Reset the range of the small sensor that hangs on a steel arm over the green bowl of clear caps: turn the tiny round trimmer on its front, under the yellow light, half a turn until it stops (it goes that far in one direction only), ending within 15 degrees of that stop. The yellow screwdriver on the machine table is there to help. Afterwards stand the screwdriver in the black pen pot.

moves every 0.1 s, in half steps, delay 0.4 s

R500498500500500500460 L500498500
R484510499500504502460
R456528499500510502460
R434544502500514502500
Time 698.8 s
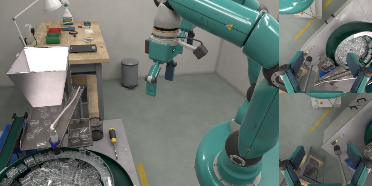C529 R548569465500600500447500415096e614535476 L517569384500600500447500415096e574536349

R422554503498518504460
R420560503498518506500
R422564505499518508500
R423568507500520506500
R425572507498520506500
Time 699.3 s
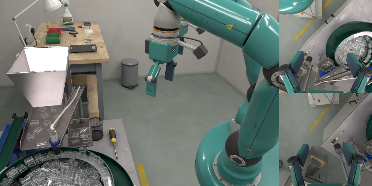C529 R534578465499600499439499421064e604538475 L517569384500600500447500415096e574536349

R427574509498518506500
R431576512498518506500
R435578510498518506500
R439580512498518506500
R443584512498518506500
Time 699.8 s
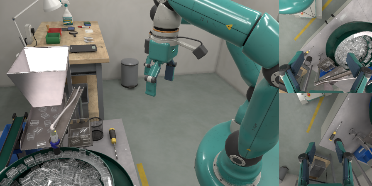C529 R513598468494600499426494433050e588547475 L517569384500600500447500415096e574536349

R445586513497518508500
R447586513498518506500
R451588513498516506500
R455592513496516506500
R459592513496516506500
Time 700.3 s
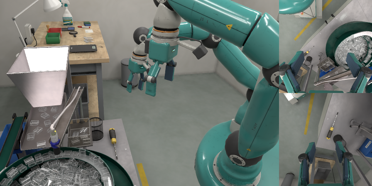C529 R497621471489599498416490447050e575560476 L517569384500600500447500415096e574536349

R465594512498516506500
R467594510498516506500
R471596512496516506500
R473598510496514506500
R479596509498514504500
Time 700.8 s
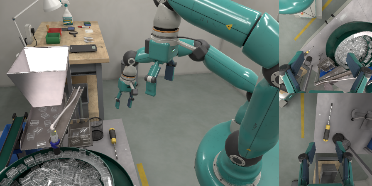C529 R485647475485599496409485461050e564576478 L517569384500600500447500415096e574536349

R484590505498512504500
R488576503498508504500
R492558501498504502500
R496534500
R500512498500502502500
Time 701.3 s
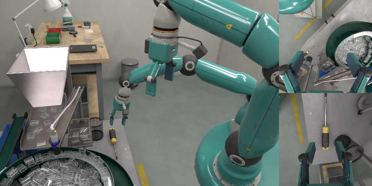C529 R478675478481598496405480474050e557594479 L517569384500600500447500415096e574536349

hold
hold
R500496500
hold
R500502500
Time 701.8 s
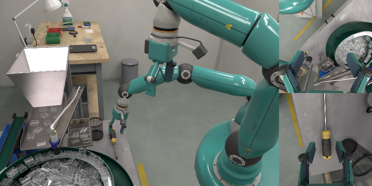C529 R477684478480598495405479477050e556600479 L517569384500600500447500415096e574536349

R494520502
R488538501500500498500
R486548499
R488546499502500500494
R494534500
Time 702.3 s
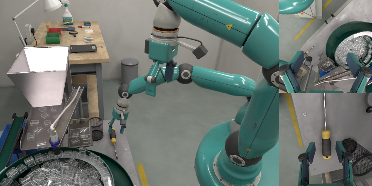C529 R476685478479598495405479477050e555603479 L517569384500600500447500415096e574536349

R496518500
R498506500
hold
hold
R500496498500500500460
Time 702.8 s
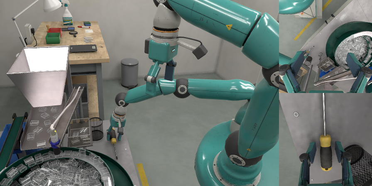C529 R473696478480598496405480477044e554618475 L517569384500600500447500415096e574536349

R500496498500500500460
R502498500500500500461
R502498500
hold
hold
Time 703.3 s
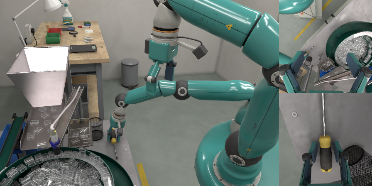C529 R473696478480598496405480477033e554619475 L517569384500600500447500415096e574536349

R504474506502500498500 L491494513502498502466
R509452515506500494500 L480492527504494504500
R520438529517500491500 L472490536506492506500
R533442542525498486500 L469488542508492506500
R537444552531500484500 L469488548507490508500
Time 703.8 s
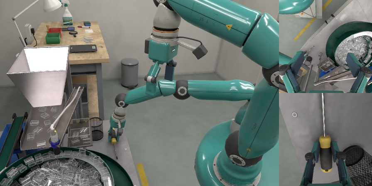C529 R474696478481598496405480477028e554619475 L517569384500600500448500415096e574536349

R538452559535502484500 L467488552507490508500
R536456560535502486500 L466488554510490507500
R534456558535502486500 L468490554510490507500
R530454558537502488500 L470490556510490507500
R526450558539502490500 L472488558510490507500
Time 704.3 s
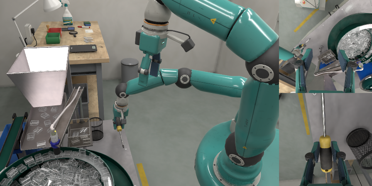C529 R482681490493598519403498474028e555602476 L508566397493600506455502411062e566536356

R523448556539502492500 L474488558512490507500
R519446553538502494500 L476490559512490507500
R517442549538502496500 L478490557512490505500
R513438547538502498500 L478490559512490505500
R509436545538502500500 L480490561512490505500
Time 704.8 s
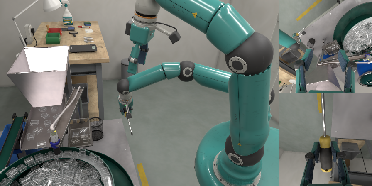C529 R490668506503586551404516479028e556595476 L499564414486598514464508407062e559536364

R507436541538500502500 L482490561510490505500
R506432536538500504500 L484490561512492505500
R504430532538500506500 L486490561512492505500
R500428526538500506500 L490490561512490503500
R497428522538498508500 L490490563514490503500
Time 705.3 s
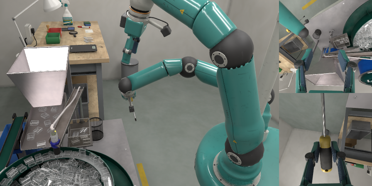C529 R493652519505562578404524487028e558590476 L494562431481596522473517405062e553537374

R497428518536496508500 L492492564514492503500
R495426514535496510500 L494492564512492503500
R494424508535496512500 L496492564512492501500
R494426502535494512500 L498492564514492501500
R492426497535492514500 L500492564514492501500
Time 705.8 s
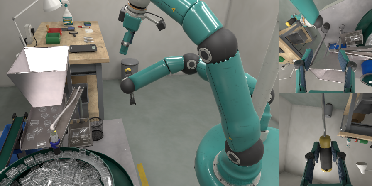C529 R493633527500532595402521493028e559586476 L490560448476592531480527406062e549539384

R492426494533492516500 L502490564514492501500
R493428488533492516500 L504492564514492501500
R491430483533490516500 L504494564514492499500
R491432479531488516500 L506494563514492499500
R493432478531488518500 L510494563514492499500
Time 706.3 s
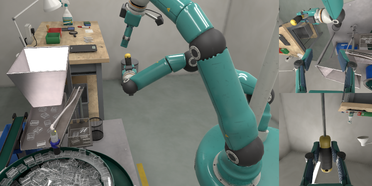C529 R491615527493502600401512493028e560584475 L490559465473588539487537408062e547541393

R496434472531486518500 L512494561514494499500
R496438468529486518500 L510494557514494499500
R496442468527486518500 L511494551512494499500
R496448466525486518500 L511496545510496499500
R498450466523484517500 L512496539510496499500
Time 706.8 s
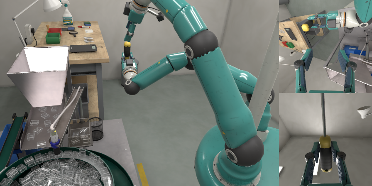C529 R488595521484468593402498482028e561581475 L492558484471583549495549413062e546546406

R500456466521486515500 L510494531508496499500
R501472478513492509500 L507496516
L504496506502500500500
hold
hold
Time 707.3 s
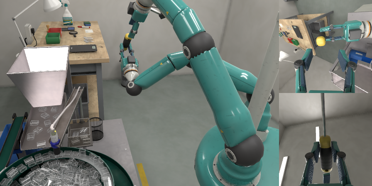C529 R487582512479445581406488467028e562579474 L495557496470578555500557418062e547549413

hold
L500498498
R502494498
hold
hold
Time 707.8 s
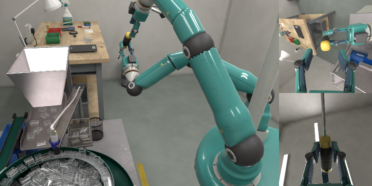C529 R487581512479443579407488466028e562579474 L495557497470578555500558419062e547549414

R502496500
R502496500
hold
L497508508502500500500
L488528523504500502500
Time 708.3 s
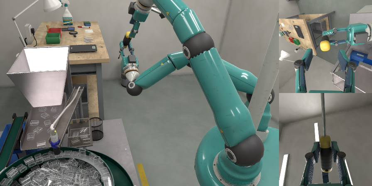C529 R487580511479443579407488466028e562579474 L495557497470578555500558419062e547549414

L482542535506500502492
L481548539
L484542535502502500486
L488530525
L493516514
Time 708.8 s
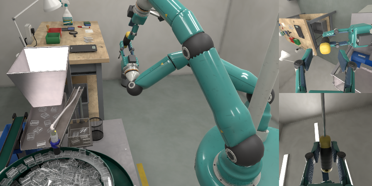C529 R487580511479443579407488466028e562579474 L493562500469576557500559420062e546549414

L498504504
hold
hold
L502496500500500500460
L502496500500500500460
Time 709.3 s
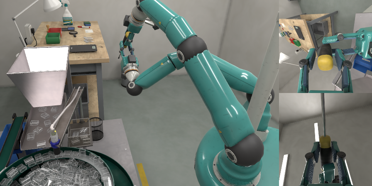C529 R487580512479443579407488466028e562579474 L489571508470576558499561420048e544553418

L502496498500500500460
L502496498500500502460
L502496498500500502464
hold
hold
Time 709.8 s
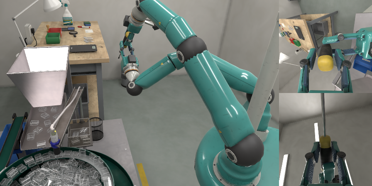C529 R487580512479443579407488466028e562579474 L489571508470576558499561420037e544554418

hold
hold
hold
R502498498502500500534
hold
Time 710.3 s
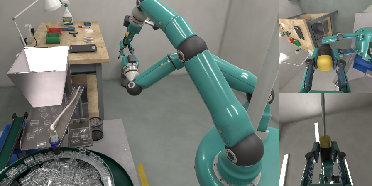C529 R487580512479443579407488466028e562579474 L489571507470576558499560420029e544553418

hold
hold
hold
hold
hold
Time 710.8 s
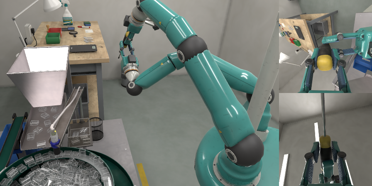C529 R487580512479442579407488466039e562579475 L489571507469576558499560420029e544553418

hold
R506512500498500496500
R516540503499502492500
R523556521499506486500
R525560552499508480500
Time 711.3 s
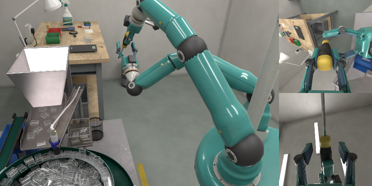C529 R487580512479442579407488466063e562579475 L489571508469576558499560420029e544553418

R527556576499508478500
R529550584497508478500
R531546584495508480500 L506504492494498500500
R535546582495506480500 L514520477484498503500
R539546581495506480500 L522534463474498504500
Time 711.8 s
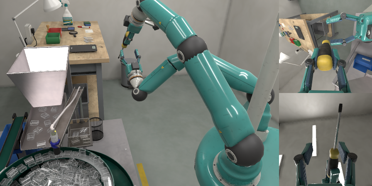C529 R492593519475446580405500470063e562580479 L489571507470576558499560420029e544553418

R543544579493508480500 L525540453468496506500
R545544575493506480500 L524542445463496508500
R546542571493506482500 L522540441461496510500
R542536563493506484500 L518538437463494510500
R537530550495504486500 L516536435463494510500
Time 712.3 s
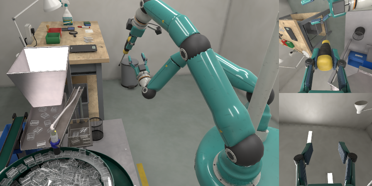C529 R502609544470456585405520477063e569581498 L493578500466584543499545411029e547550415

R526518532497502492500 L512532433463494510500
R513506513 L510528433463494512500
R504498500 L508526430463494514500
L507522428465494514500
L505520428465494514500
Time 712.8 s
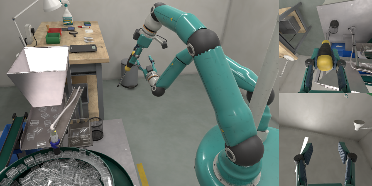C529 R512618559468465588408532479063e575581507 L497589485457589514500515401029e550546412

L502518430465494516500
L500516430465494516500
L500514430465494516500
L501512428465494516500
L498512430465494516500
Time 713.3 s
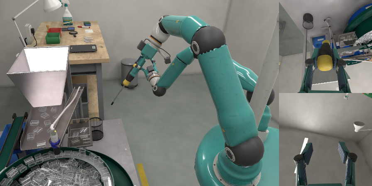C529 R513619560468466588408532479063e576581508 L498596466445581482506482402029e552544408

L498512432463494514500
L498510432463494514500
L498510432465496514500
L500510432465496512500
L500506432463496512500
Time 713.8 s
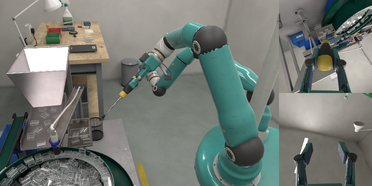C529 R513619560468466588408532479063e576581508 L497601444434558452517450415029e552543406

L496504434463498514500
L494502435465500514500
L492498435465502514500
L486496437467504514500
L478496436471506512500
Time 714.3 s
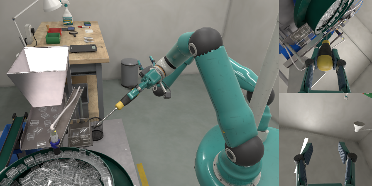C529 R513619560468466588408532479063e576581508 L495604426430530435527427437029e548544406

L472496444477504509500
L471496458488502505500
L480498475
hold
hold
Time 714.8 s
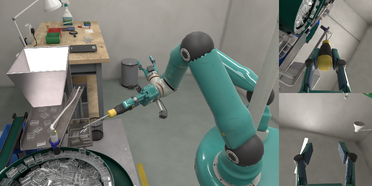C529 R513619560468466588408532479063e576581508 L490604409425502434534416458029e542547402

L502496500
hold
hold
hold
L502494500
hold
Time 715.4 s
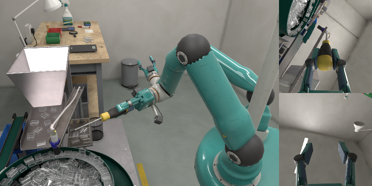C529 R513619560468466588408532479063e576581508 L487604406425501434535415460029e540547399

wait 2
L498498496496502498500
L493500490494504496500
L487500485496504496500
L481498481496504496500
L477498479
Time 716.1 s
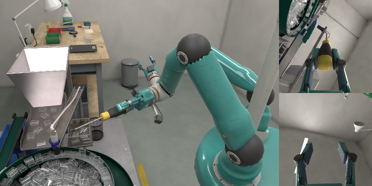C529 R513619560468466588408532479063e576581508 L487603406425501434535415460029e540547399

L479498479
L485496485
L493496492
L495498492
hold
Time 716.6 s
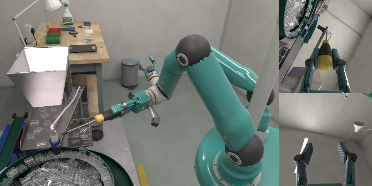C529 R513619560468466588408532479063e576581508 L482604401423501437530413462029e538547394

hold
L491498489
L487498487
L483498483
L481500481
R496498496500500498500 L479502479
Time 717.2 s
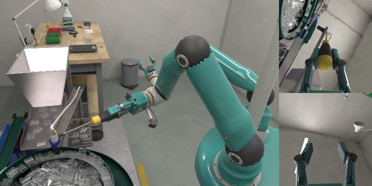C529 R513619560468466588408532479063e576581508 L481604400423501437530413462029e538547394

L477502477
hold
hold
hold
L485502483
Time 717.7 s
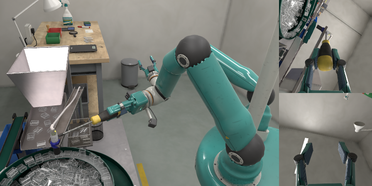C529 R514619561468466588408532479063e576581508 L481603400422500437531413462029e538547393

L493502488
hold
L493500490
L493500490
hold
hold
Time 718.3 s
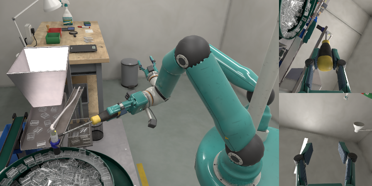C529 R513619560468466588408533479063e576581508 L480604400422500437531413462029e538547394

L495502488
L495504486
hold
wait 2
L491500487
hold
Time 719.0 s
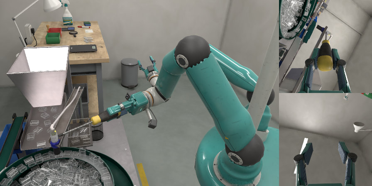C529 R513619560468466588408533479063e576581508 L481604400422500437531413462029e538547394

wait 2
L493502490
L495502490
hold
L495500492
hold
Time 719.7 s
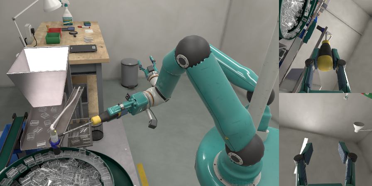C529 R513619560468466588408533479063e576581508 L481604400422500437531413462029e538547393

hold
L497502490
L497502488
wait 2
L493500490
hold
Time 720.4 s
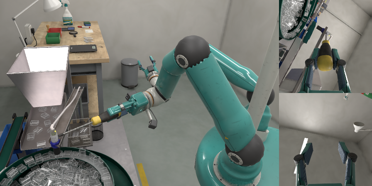C529 R513619560468466588408533479063e576581508 L481604400422500437531413462029e538547394

L491502487
hold
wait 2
L495500492
L496500494
L498500494
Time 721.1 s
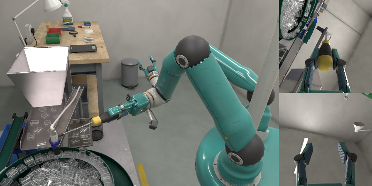C529 R513619560468466588408533479063e576581508 L481604400422500437531413462029e538547393

hold
hold
L498500494
L501502492
hold
L499500492
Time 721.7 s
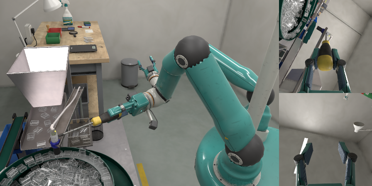C529 R513619560468466588408533479063e576581508 L481604399422500437531413462029e538547394

L497500492
L495500492
hold
hold
hold
L496500494
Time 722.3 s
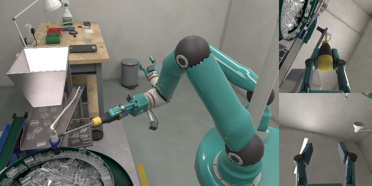C529 R513619560468466588408533479063e576581508 L482605399422500437531413462029e538547393

L500500496
hold
L500500496
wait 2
L502498500
L506498504
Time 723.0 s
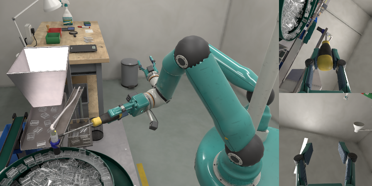C529 R513619560468466588408533479063e576581508 L482605399422500437531413462029e538547393

hold
hold
hold
hold
L502496498
L502494498
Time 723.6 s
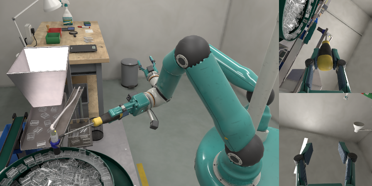C529 R513619560468466588408533479063e576581508 L482605400423501437530413462029e538547394

hold
hold
hold
L500496498
L500494496
hold
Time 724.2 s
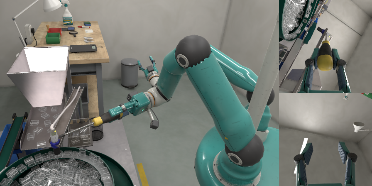C529 R513619560468466588408533479063e576581508 L482604399423501437530413462029e538546394

L500496498
L498496498
L498498496
L498498496
hold
L496498496
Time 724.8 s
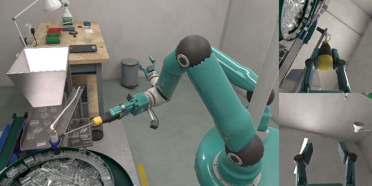C529 R513619560468466588408533479063e576581508 L482604399423501437530413462029e538546393

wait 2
L500498498
L504498500
hold
L504498500
hold
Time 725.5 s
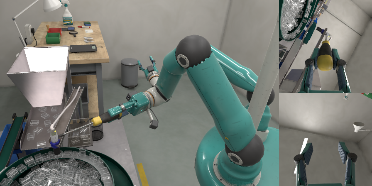C529 R513619560468466588408533479063e576581508 L482604399423501437530413462029e538546393

L500498498
L498498498
L498498496
L498496496
L496496496
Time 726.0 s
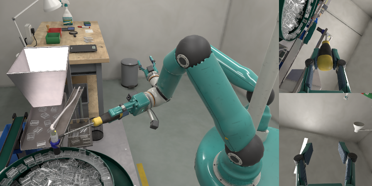C529 R513619560468466588408533479063e576581508 L482604399423501437530413462029e538546393

hold
L496498494
hold
hold
L496498494489500491500
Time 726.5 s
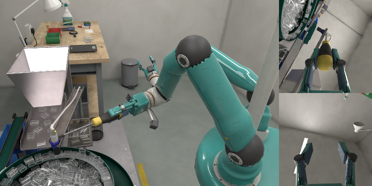C529 R513619560468466588408533479063e576581508 L482604399423501437530413462029e538546393

L496498496475500478500
L496498496462500468500
L496498496452500461500
L496498494449500457500
L496496494449500455500
L496498494449500455500
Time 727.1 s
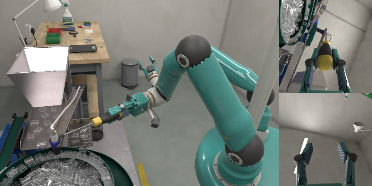C529 R513619560468466588408533479063e576581508 L482604399423501436517404478029e538546393

L496498496449500457500
L496498496449500455500
L496498496449500455500
L498498494451500455500
L498498494451500455500
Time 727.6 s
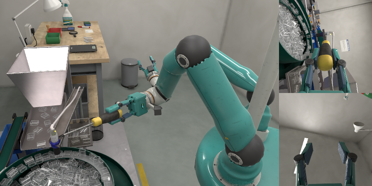C529 R513619560468466588408533479063e576581508 L482604399423501436481404521029e538547393

L496498494449500455500
L496500496449500455500
L496498496449500455500
L496498496449500455500
L498498494451500455500
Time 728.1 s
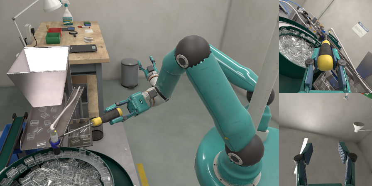C529 R513619560468466588408533479063e576581508 L482604399424500435445445563029e538547394

L498498494451500455500
L496498496449498453500
L496500496449498453500
L498500494449498455500
L498498494449500455500
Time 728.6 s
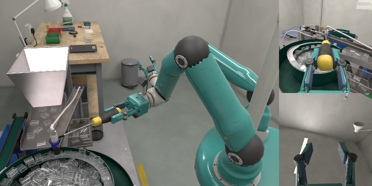C529 R513619560468466588408533479063e576581508 L482604399424499435435499576029e538547394

L498498494451498455500
L498498494451498455500
L498498494449498455500
L498498494451498455500
L498498494462498466500
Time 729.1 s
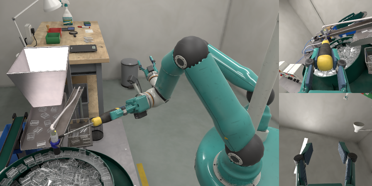C529 R513619560468466588408533479063e576581508 L482604399424498435449564557029e537548394

L498498494475498476500
L498498494487498487500
hold
hold
L514498507
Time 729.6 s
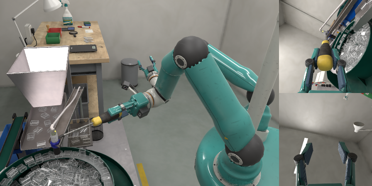C529 R513619560468466588408533479063e576581508 L482604399424498435474593527029e537548394

L531498524
L547496543
L558496558502498498500
L555504574509494491500
L547512585515490483500
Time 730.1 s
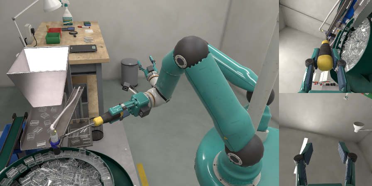C529 R513619560468466588408533479063e576581508 L485604401424499435478595524029e538547397

L533518586521490477500
L519520585526494476500
L509518583528496476500
L505516580528498476500
L501516578528500476500
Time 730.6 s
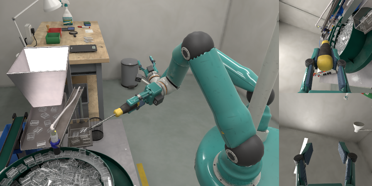C529 R513619560468466588408533479063e576581508 L497606419428511431485594530029e545547408

L499516576528502476500
L495514572530502476500
L492512570529500478500
L488512565529500478500
L484512561529500478500
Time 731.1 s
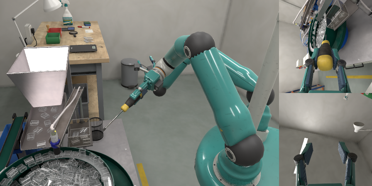C529 R513619560468466588408533479063e576581508 L499612443438547437508583555029e549550418

L478510557529500478500
L473510552529498480500
L467510548531498482500
L459510543533498482500
L451508539533496484500
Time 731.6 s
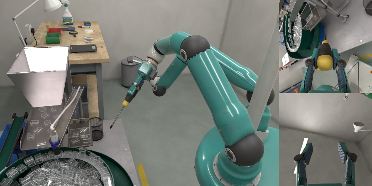C529 R513619560468466588408533479063e576581508 L496617462453575454524562575029e546555422

L446508535533496486500
L440508530535496488500
L434508528537496492500
L432518526534498496500
L434526522530498498500
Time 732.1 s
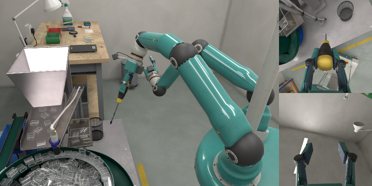C529 R513619560468466588408533479063e576581508 L484620474469592478529532590029e538563424

L451536513520498499500
L472536506510500501500
L490522501
hold
R502496498
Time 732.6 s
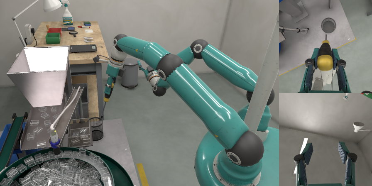C529 R513619560468466588408533479063e576581508 L468626480475597503528504596029e530571423

hold
L500498498
L500506500502500502500
L500512502
L500506502502500502500
hold
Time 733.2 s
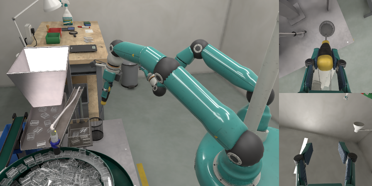C529 R513619560468466588408533479063e576581508 L466630481475597505528502596029e527574423

L502496500
hold
L500500500
L494522502
L488550503500500502500
L484572505
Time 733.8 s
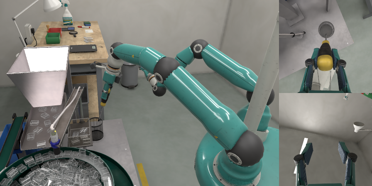C529 R513619560468466588408533479063e576581508 L465633481473596507528501596029e527573422

L484578505
L488574503
L494564502
L498550500
L500536500
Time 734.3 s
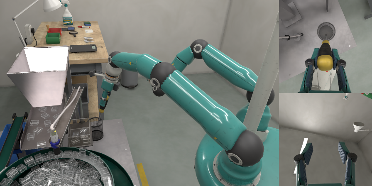C529 R513619560468466588408533479063e576581508 L462648483473596506528502596029e524581424

L502496500
hold
hold
L500496498
hold
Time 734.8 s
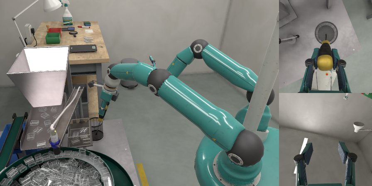C529 R513619560468466588408533479063e576581508 L461658483473596506528502596029e522586425

L500496498500500500523
hold
L502496500
hold
hold
hold
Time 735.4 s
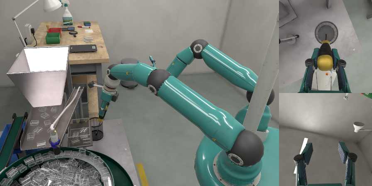C529 R513619560468466588408533479063e576581508 L461658483473596507528501596029e522586425

L502496500500500500510
L506480498
L512458497
L520434495
L524420494
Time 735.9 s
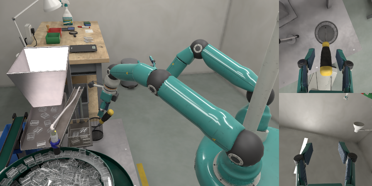C529 R513619560468466588408533479063e576581508 L461658483473596507528502596053e522586425

L522420493
L520434493
L514460497
L506484498
hold
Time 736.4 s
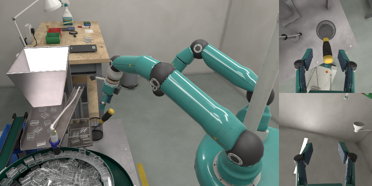C529 R513619560468466588408533479063e576581508 L464645482472596507528501596062e525577423

hold
hold
hold
hold
hold
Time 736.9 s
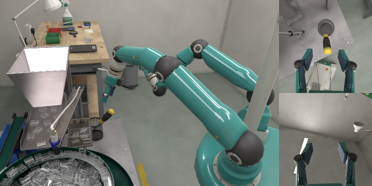C529 R513619560468466588408533479063e576581508 L467636481473596507528502596062e527572421

hold
hold
hold
hold
hold
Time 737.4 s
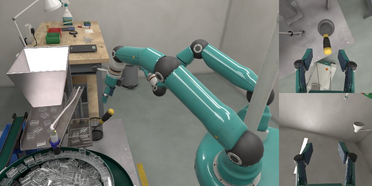C529 R513619560468466588408533479063e576581508 L467636481473596506528502596062e527572421

hold
hold
hold
hold
hold
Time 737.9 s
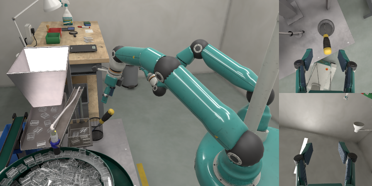C529 R513619560468466588408533479063e576581508 L467636481473596506528502596062e527572421

hold
hold
hold
hold
hold
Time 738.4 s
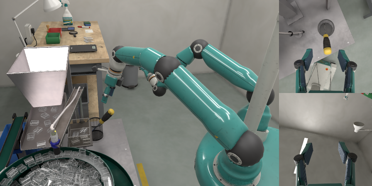C529 R513619560468466588408533479063e576581508 L467636481473596506528502596062e527572421

done
